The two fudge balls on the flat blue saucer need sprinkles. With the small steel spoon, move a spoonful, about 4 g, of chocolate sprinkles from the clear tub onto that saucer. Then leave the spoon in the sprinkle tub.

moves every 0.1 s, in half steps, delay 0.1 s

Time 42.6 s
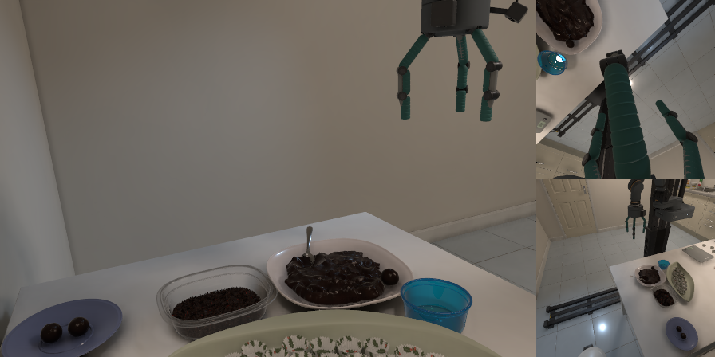C515 R574523426500600500462500592128e605408398

hold
B500497500
B500488500
B500476500
B500464500
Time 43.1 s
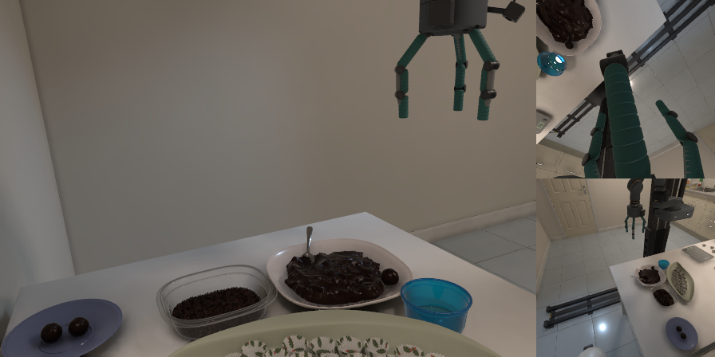C515 R572523430500600500462500592128e603408403

B500454500
B499446500
B499440500
B500437499
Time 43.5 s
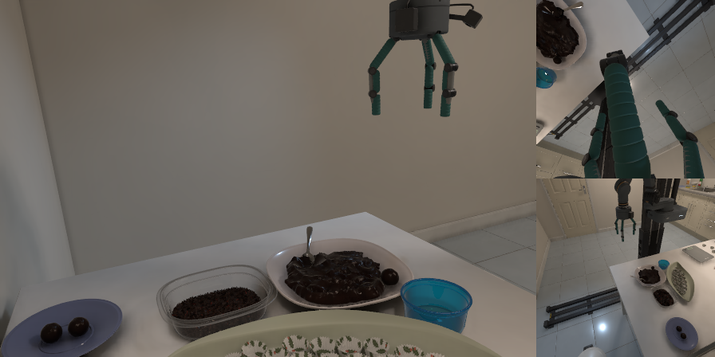C515 R564523451500600500462500592128e595408424

B500435499
B500436500
B500439500
B500445500
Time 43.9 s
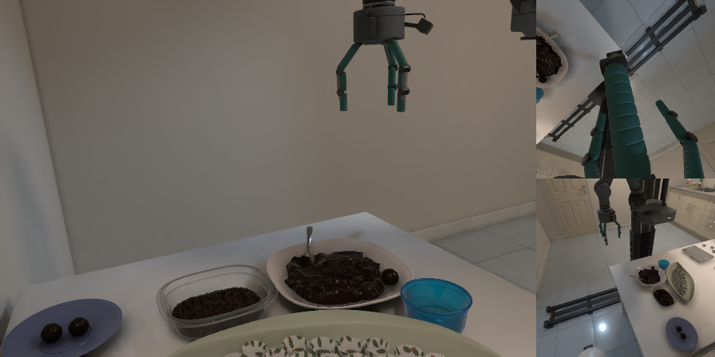C515 R553524478500600500462500592128e585408450

B500452500
B500461500
B500471500
B500483500
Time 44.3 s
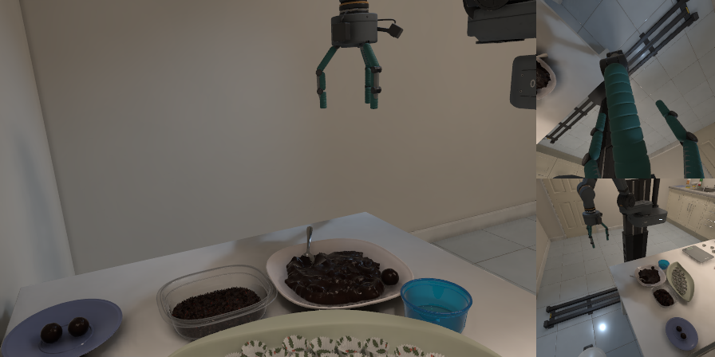C515 R546524494500600499462501592128e578408466

hold
hold
R494506483500506500494 B500500500
R485518470498516500483
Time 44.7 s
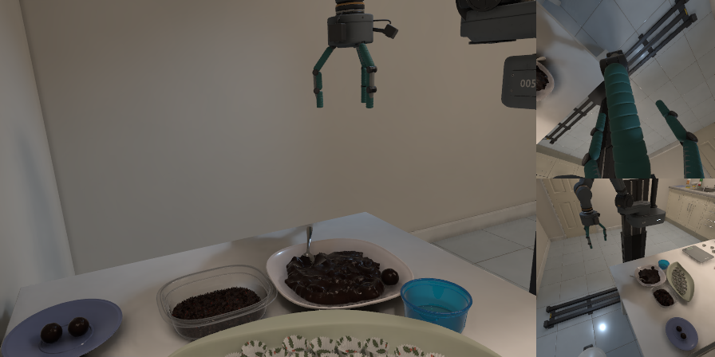C515 R545524494500600500464500593128e576408467

R474532457496524498500
R468538444496530498476
R467540434496532500500
R467538436498532500481
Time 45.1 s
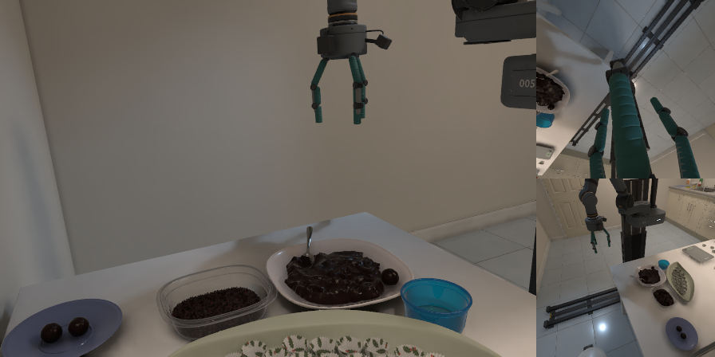C515 R539532483501600497484503599100e567411465

R466540438496532500500
R465540436496534500482
R467540436496534500500
R467540436496532500482
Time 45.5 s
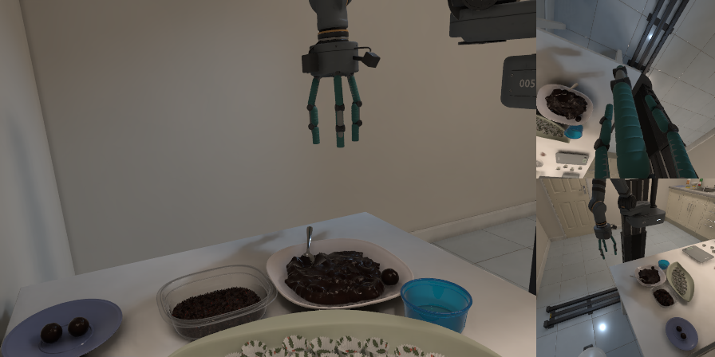C515 R532541469502600494509506599078e555415461

R466538438496532500500
R466538438496532500481
R465540436496534502500
R465540436496534502482
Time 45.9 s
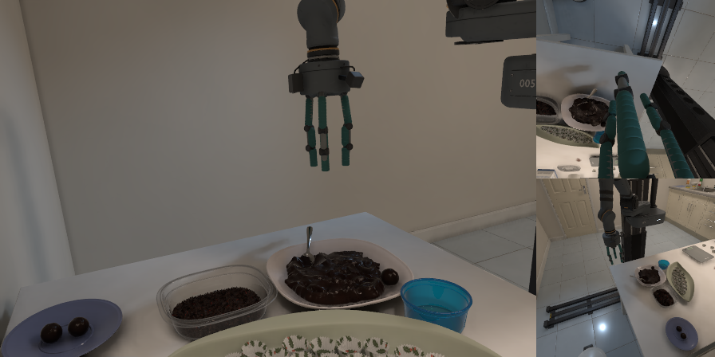C515 R525550455501600491534508594055e543420455

R466538438496532500500
R464538438494530499486
R463538436496526502500
R464536438496522502500
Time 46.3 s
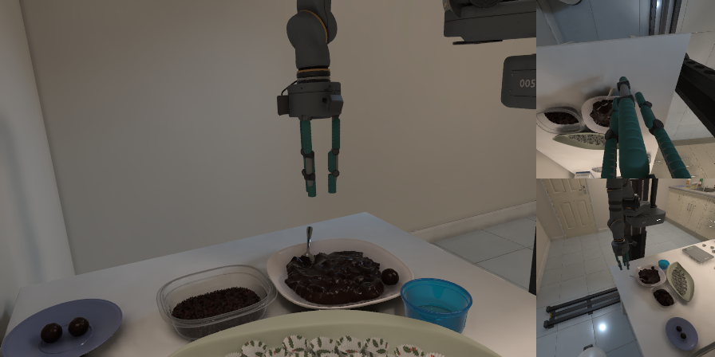C515 R518559441499599489555510583037e533428447

R467528448498514502500
R474520461
R484510478
hold
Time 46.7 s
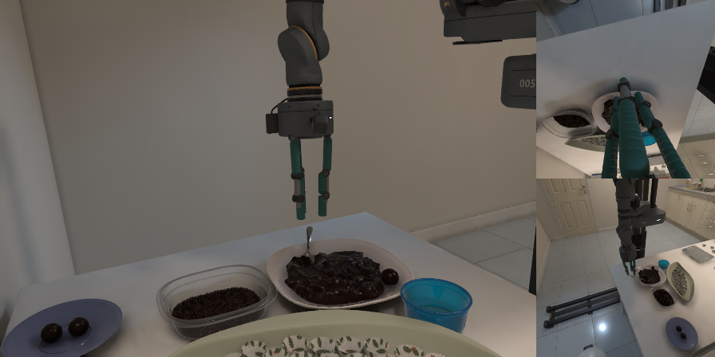C515 R513564432498599489560510579037e528433440

hold
R500498500498500500500
hold
hold
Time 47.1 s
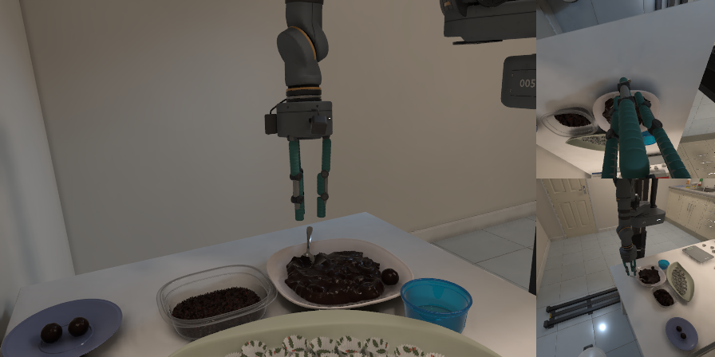C515 R513564432498599488560511579037e528433441

R498516500
R496534498
R498544496498500502500
R498542496498500502495
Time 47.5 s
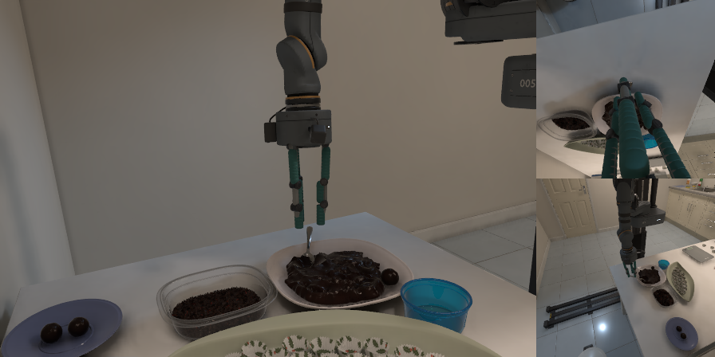C515 R513570431498599487560511579037e527439441

R500530498
R498518498
R498508498
hold
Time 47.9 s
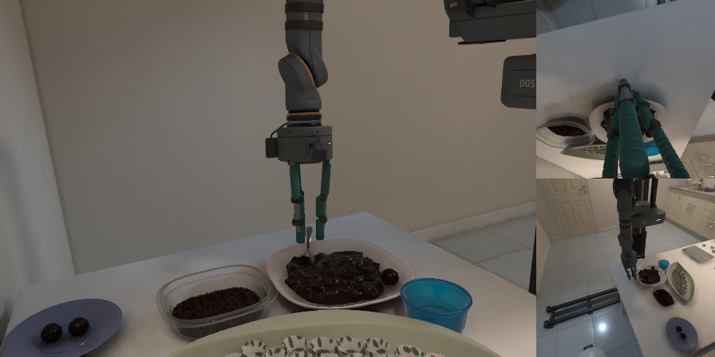C515 R513575431498599487560512579032e527444442

hold
R500500500500498500479
hold
hold
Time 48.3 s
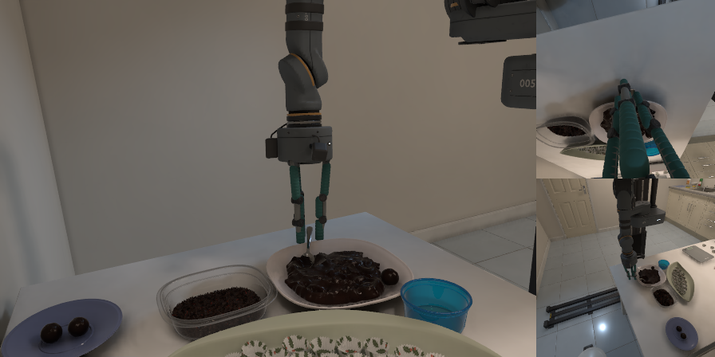C515 R513575431498599487559512580025e527444442

hold
hold
hold
hold
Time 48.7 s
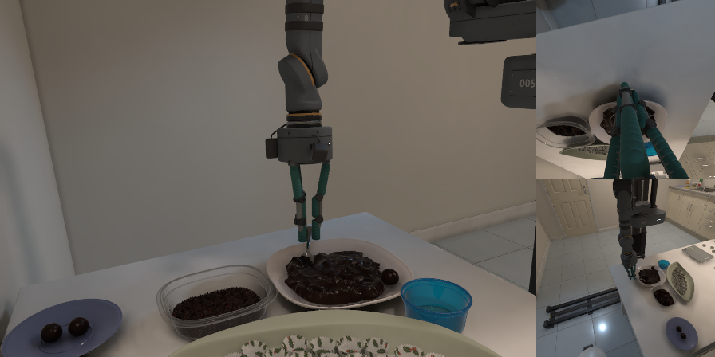C515 R513575431498599487559512580017e527444442

hold
R500480502
R500458502502502500500
R494450495502508502500
R489454487504514502500
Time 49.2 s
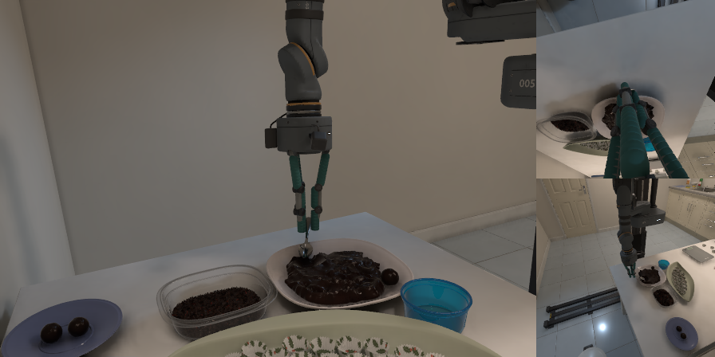C515 R512567431496599487561512578017e528436441

R484464480506520503500
R479476474506526505500
R475488467507530507500
R474490465507530507500
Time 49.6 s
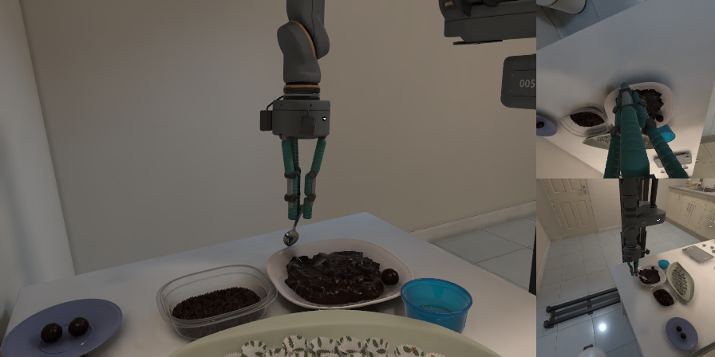C515 R508562425491599493574511566017e530431433

R472490461507530509500
R470492459507532509500
R470494461507532509500
R468498460507530507500
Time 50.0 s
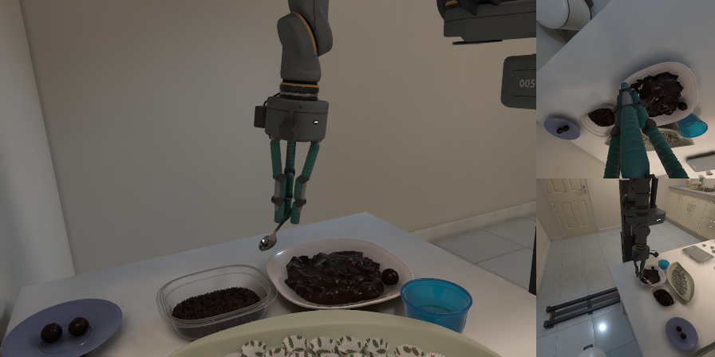C515 R502560417484599501587513548017e530430421

R466502458509530507500
R466504456509532507500
R467506454509532509500
R467508454507530509500
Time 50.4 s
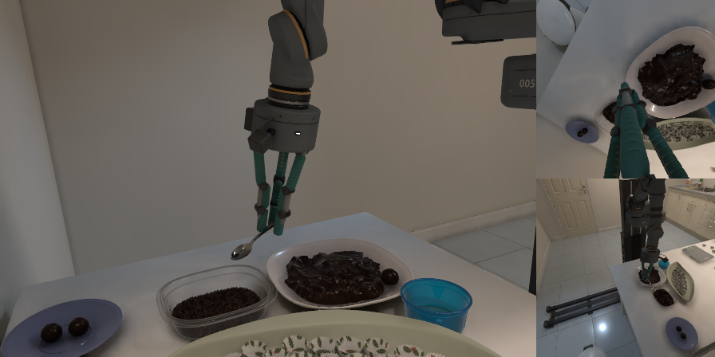C515 R495561407481598511595516527017e526433406

R465510454507530509500
R463512454509532509500
R461510452509532509500
R463510454507528509500
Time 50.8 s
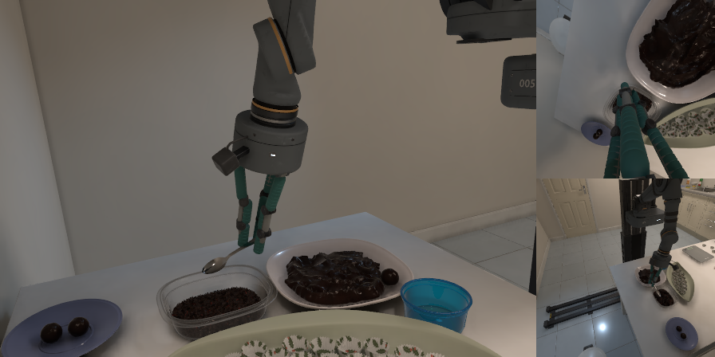C515 R487563397479595522598521504017e523438391

R470508463505524507500
R477506473506518505500
R485502486
R494500495
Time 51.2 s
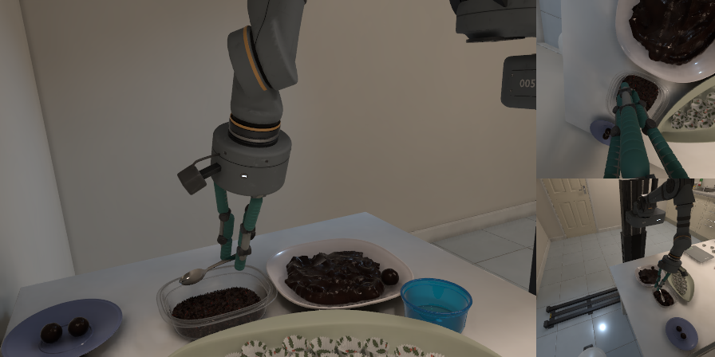C515 R482565391479594528597524492017e521443382

hold
hold
hold
hold
R500508500502500502500
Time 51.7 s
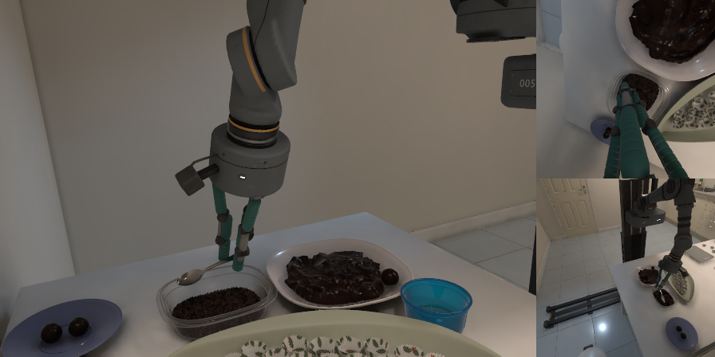C515 R482565391479594528597524492017e522443383

R498518500504500502500
R498528500506498505500
R498534498508496505500
R498538498510496505500
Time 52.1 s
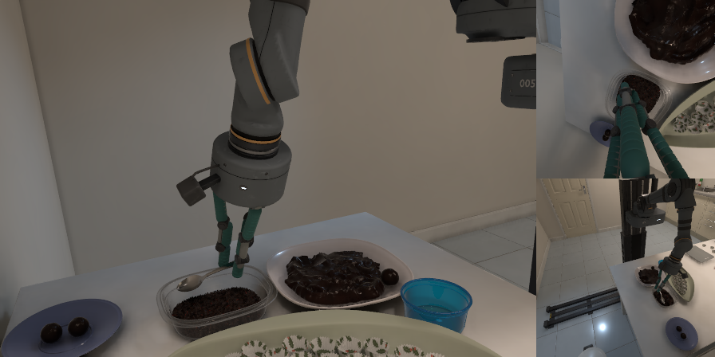C515 R482570391477592531596526494017e520449380

R498536498508496505500
R501524494506488505500
R501512490502478502500
R503504488500472500500
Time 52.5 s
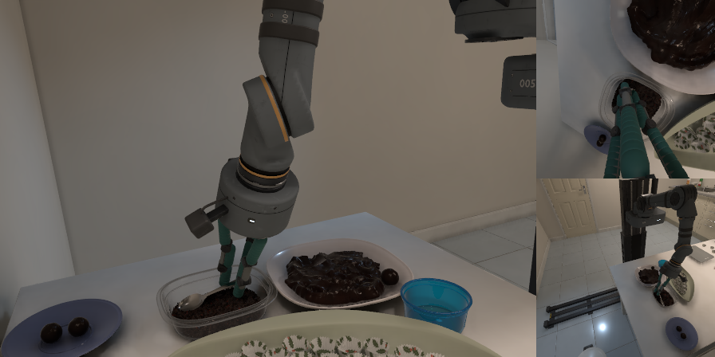C515 R482576390471590534595530502017e521454377

R501502486500470498500
R501502486500470498500
R503502486496470498500
R505502486494472495500
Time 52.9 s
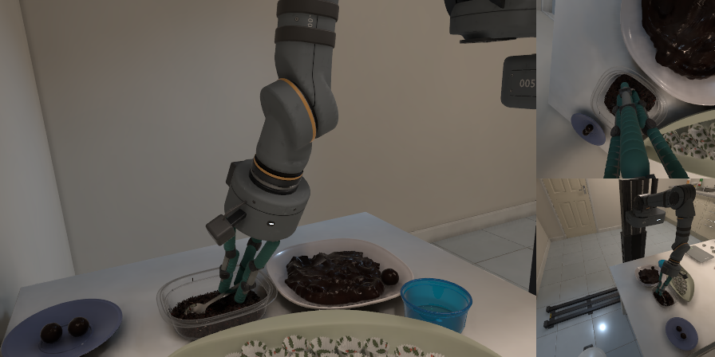C515 R482576387465590526593530523017e523453379

R505502490493476493500
R503504492485484490500
R502506496475494487500
R500506502469502485500
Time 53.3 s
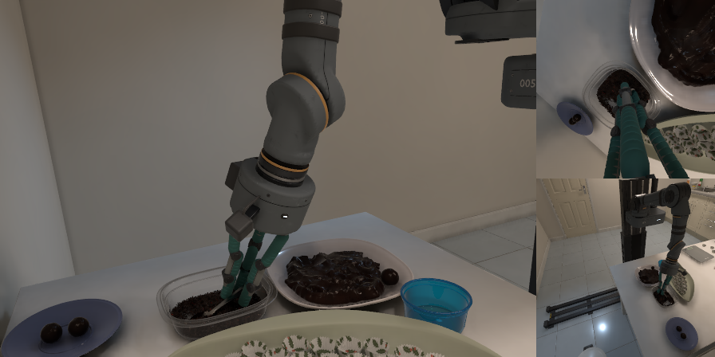C515 R483577385466593513590527534017e523451387

R500506504468506482500
R500504502467506484500
R498502500467506486500
R498500502467504492500
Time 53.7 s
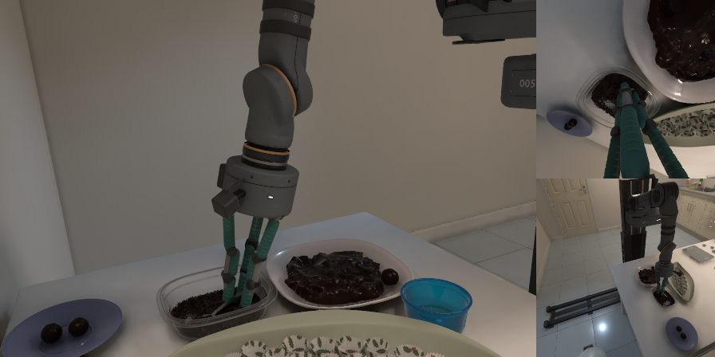C515 R484578385478597493594523526017e519451402

R496494504468504499500
R496484504475502505500
R496474504485500510500e535498546
R498464500493500509500e528480523
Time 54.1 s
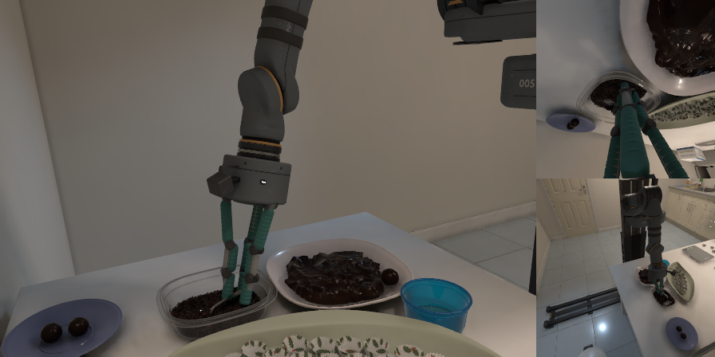C515 R483576386478594475594527519017e526453416

R498460502499500506500e521470510
R498464504
R500474502
R498486500500500500500
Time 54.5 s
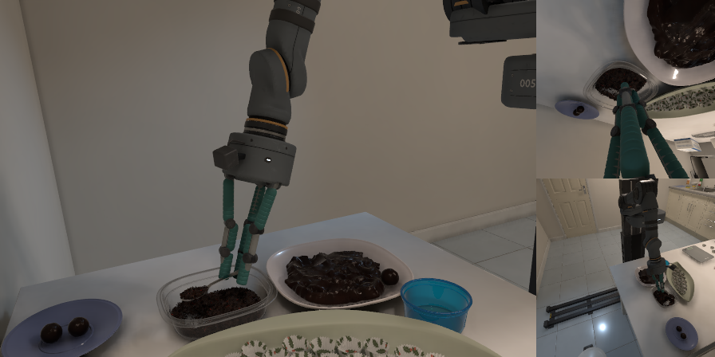C515 R483568386474593473593531519017e529447417

hold
hold
hold
hold
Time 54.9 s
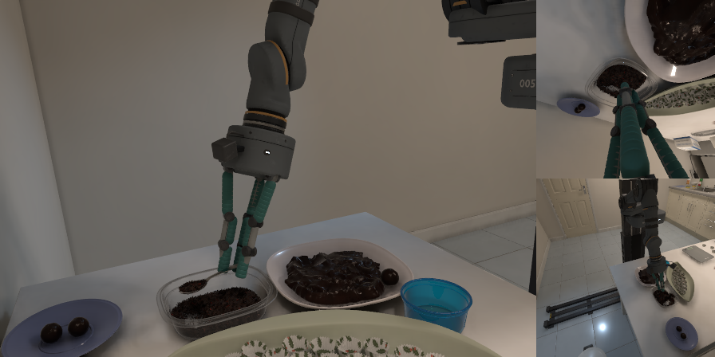C515 R483567386474593473593531519017e529447417

hold
R496500500
R488500499
R476500497
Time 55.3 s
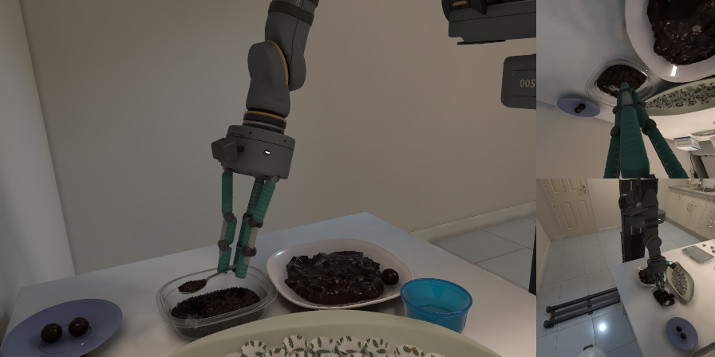C515 R482567386474593473593531519017e528447417

R464502498
R452502497
R440500498
R430500497
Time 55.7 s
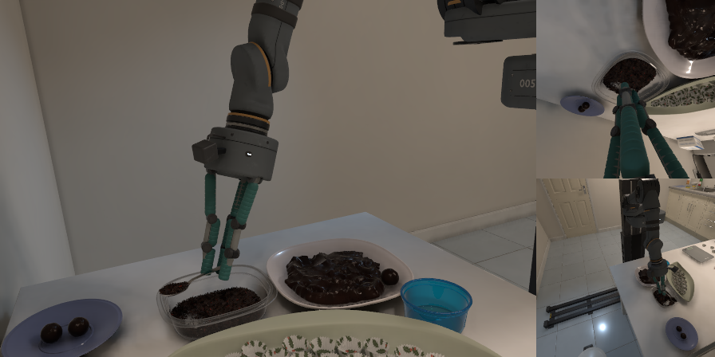C515 R474567385475593473593531519017e520448414

R424500496
R422500496
R424500498
R426500500502500504500
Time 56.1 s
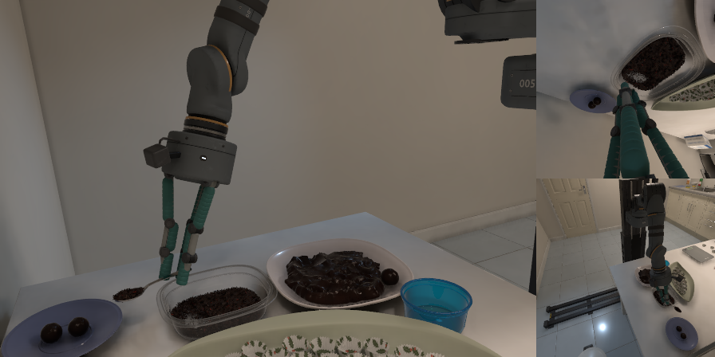C515 R458567384475593473593530519017e512454409

R430500501504500504500
R436500499508498505500
R446502498513498507500
R460502498521496510500
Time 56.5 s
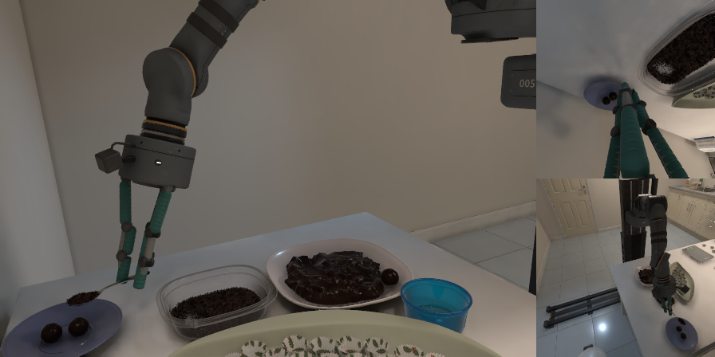C515 R444568384474594476593531521017e510464406

R472500499525496513500
R482496500529494515500
R490496499533494514500
R496494498535494514500
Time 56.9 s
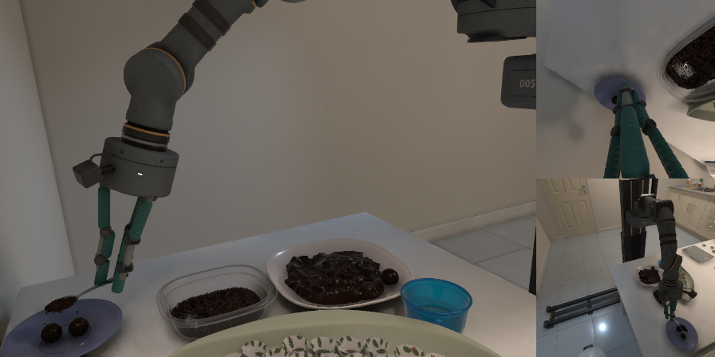C515 R438568384466594492588535531017e511464396

R498492496535492516500
R501492494535492514500
R503492494535494514500
R501492494535494514500
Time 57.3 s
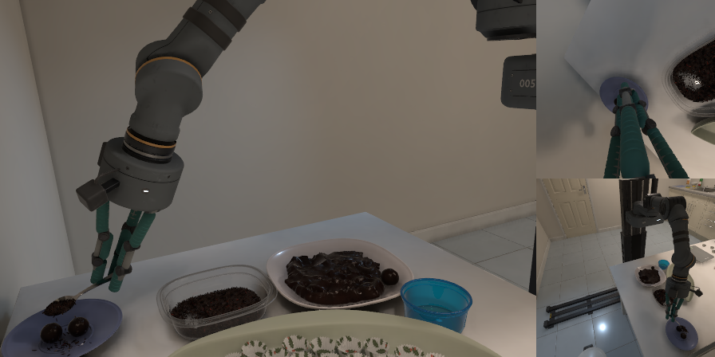C515 R438566383456589512583535544017e516464382

R501492494535492514500
R503494494535492514500
R503494494535494516500
R503496494535494516500
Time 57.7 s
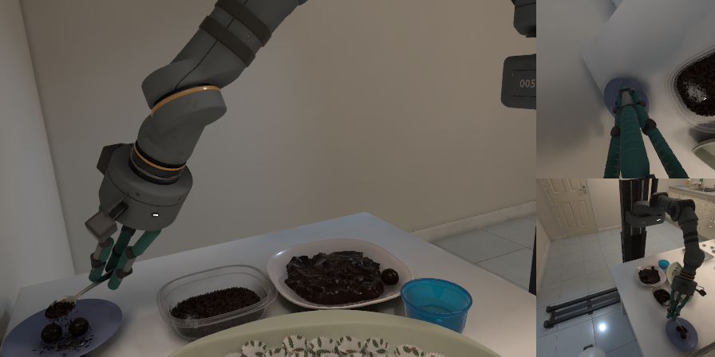C515 R437565382446578530576531556017e523471369

R503496492535492514500
R503496492535492514500e522544460
R503496492533494514500e520548464
R501498494527494511500
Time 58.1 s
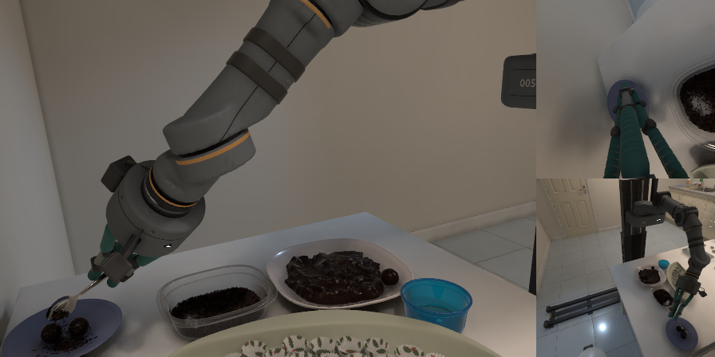C515 R438563381436562545570524567017e529481361

R503500494519496508500
R502498496510498505500
hold
R500502500
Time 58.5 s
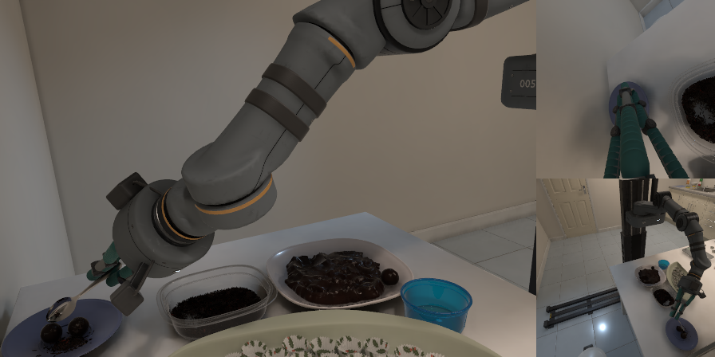C515 R438563380431553550567520571017e531485359

hold
hold
hold
R510500503494502495500
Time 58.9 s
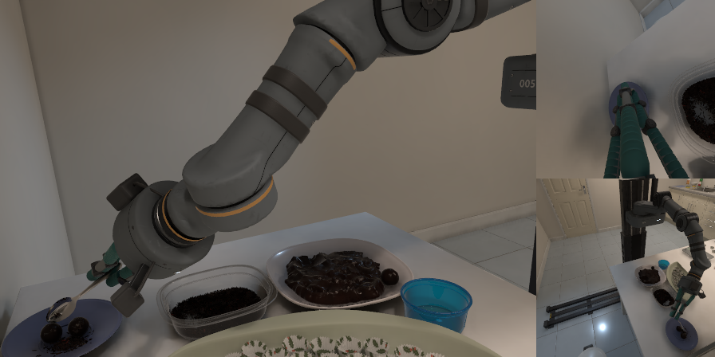C515 R438563380432553550567520571017e531485359

R522500504489506493500
R534500506479510490500
R542502506473514487500
R545502509471514485500
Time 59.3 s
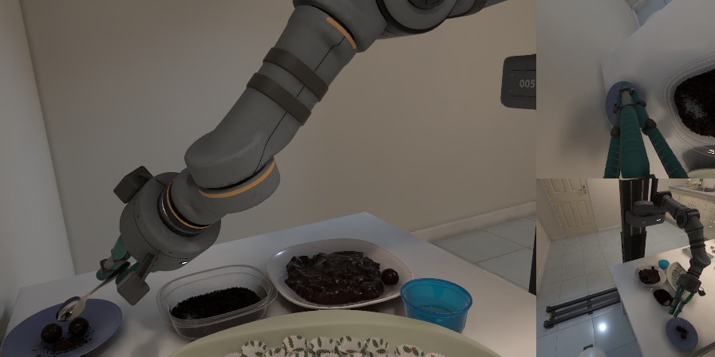C515 R443563381437562546572524565017e531476360

R545502509471514485500
R547502509472516483500
R547502509470516483500
R545502509469514485500
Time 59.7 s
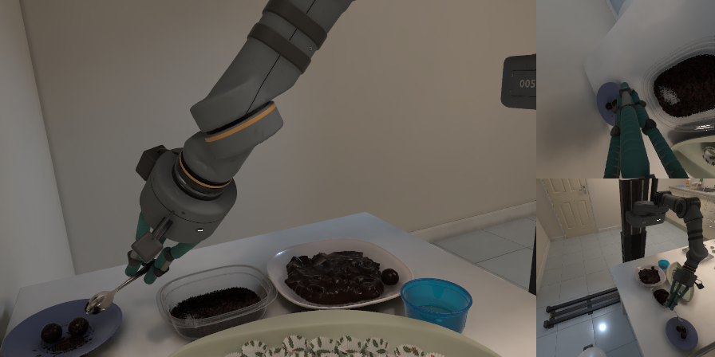C515 R453564383450578538581527552017e531463366

R545502509469514485500
R548502507472514483500
R548502505470514483500
R548502505470516483500
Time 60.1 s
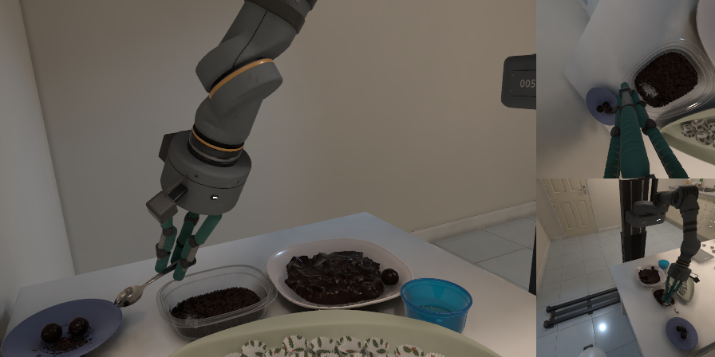C515 R463564384462589525589527537017e528452374

R546502507469516485500
R546502507469514485500
R546502505469512485500
R542504504471512485500
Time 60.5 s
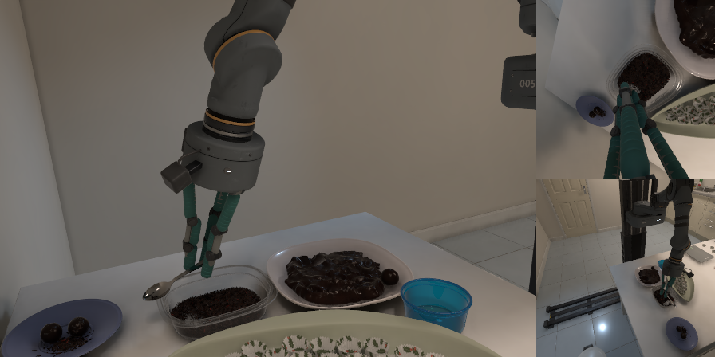C515 R473564385474596509595524521017e523442385

R538506506473512487500
R536510506475510489500
R530516505479508492500
R520524502483504494500
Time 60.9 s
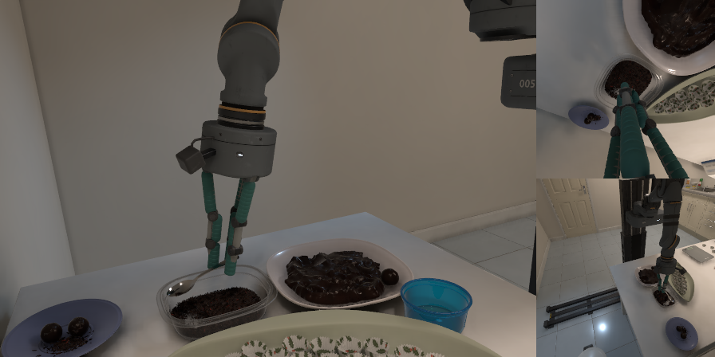C515 R481566387482598494598518509017e518440398

R512534499486502499500
R504540500490502501500
R500542500494500503500
R500538500495500506500
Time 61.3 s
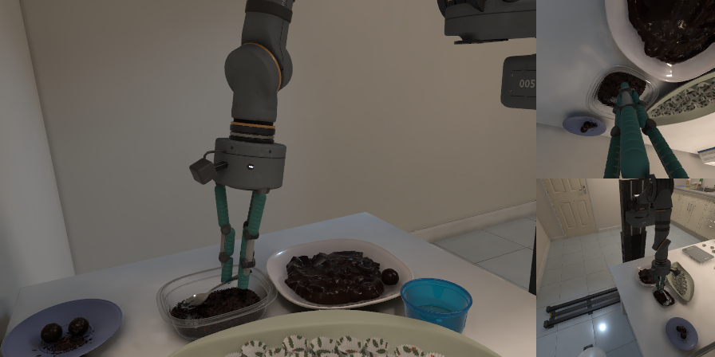C515 R483573387483598487598518505017e518448405

R500526498
R500514500
R500506500
hold
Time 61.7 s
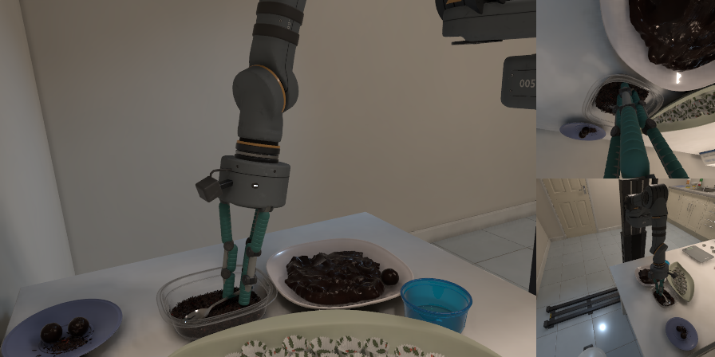C515 R484578387481597485598520505017e520453407

hold
hold
hold
hold
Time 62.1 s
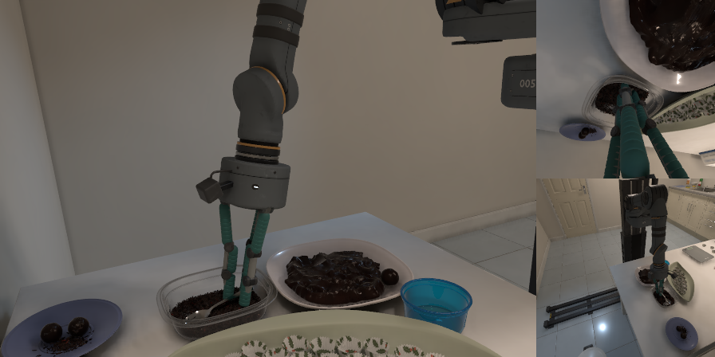C515 R484578387481597485598520505017e520453407

hold
hold
hold
R500500500500500500511
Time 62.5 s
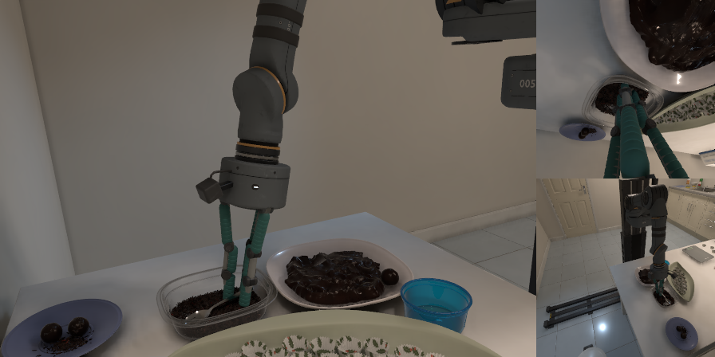C515 R484578387481597485598520505017e520453407

hold
hold
hold
hold
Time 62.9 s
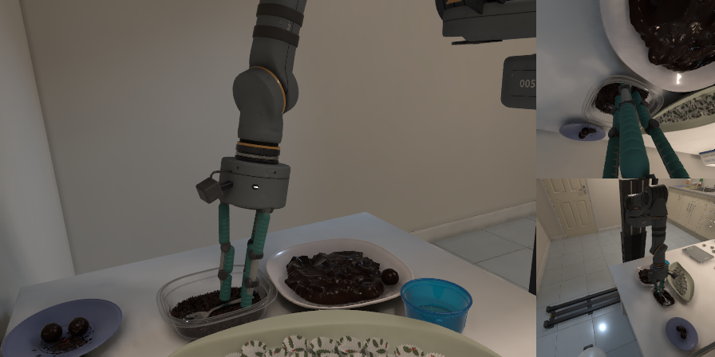C515 R484578387481597485598520505028e520453407

R500498500
R500494500500500500504
R500474500
R504452500500500500518
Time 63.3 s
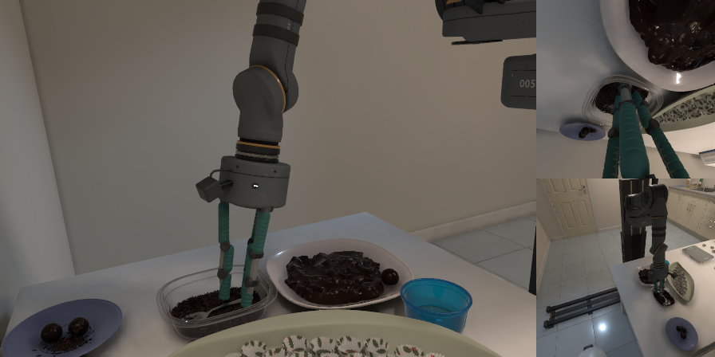C515 R484577387481597485598520505030e520450407

R514432501
R528424505500500500531
R537422508
R545424511500500498536
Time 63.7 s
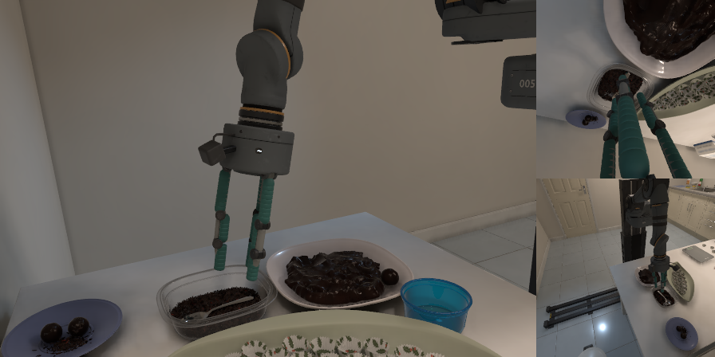C515 R487562388480597485598521505055e526435408

R549424509
R551428507500500498528
R546440507
R536458506
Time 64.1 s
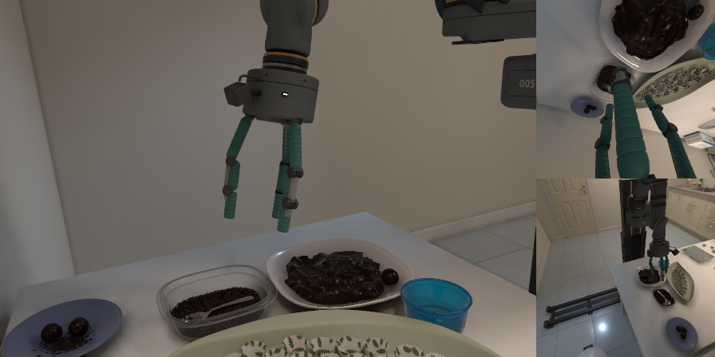C515 R497545390480597484598521505091e537419410

R522480504
R508496501
R502502500
hold
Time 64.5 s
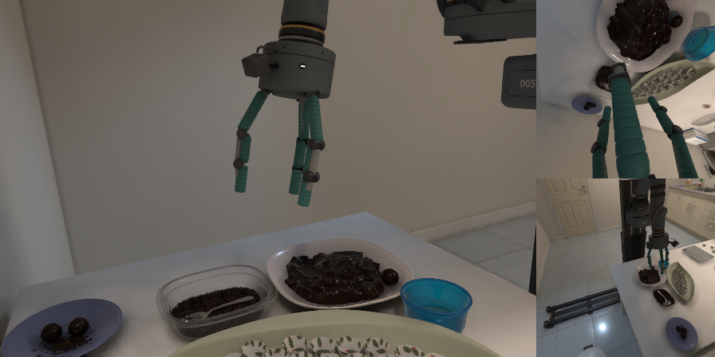C515 R500541390481597485598520505097e540416410

hold
hold
hold
hold
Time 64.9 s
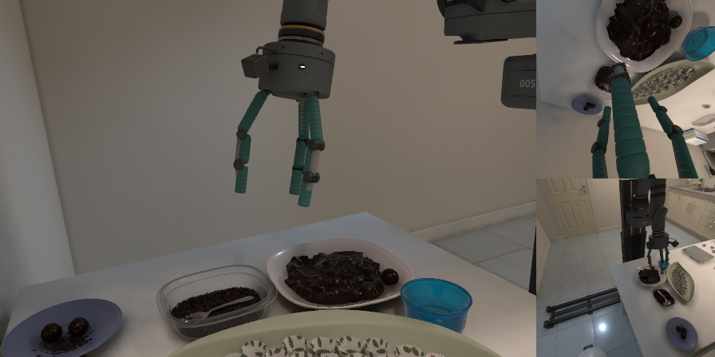C515 R501541390481597485598520505097e540416410

hold
hold
hold
hold
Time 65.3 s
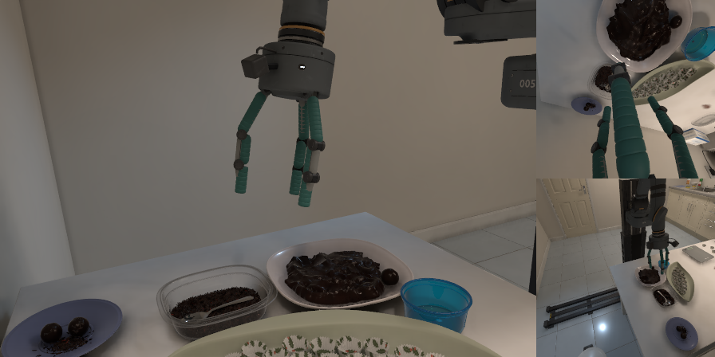C515 R501541390481597485598520505097e540416410

hold
hold
hold
hold
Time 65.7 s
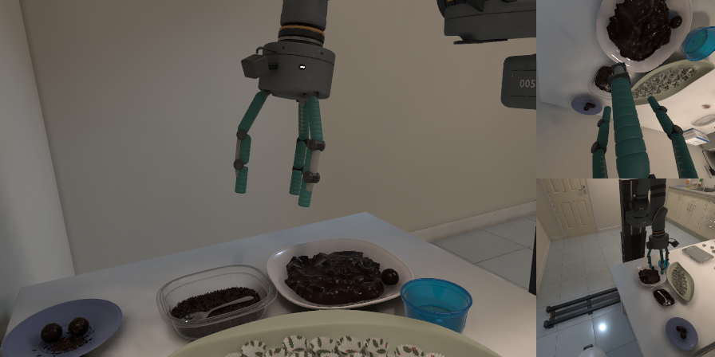C515 R501541390481597485598520505097e540416410

done
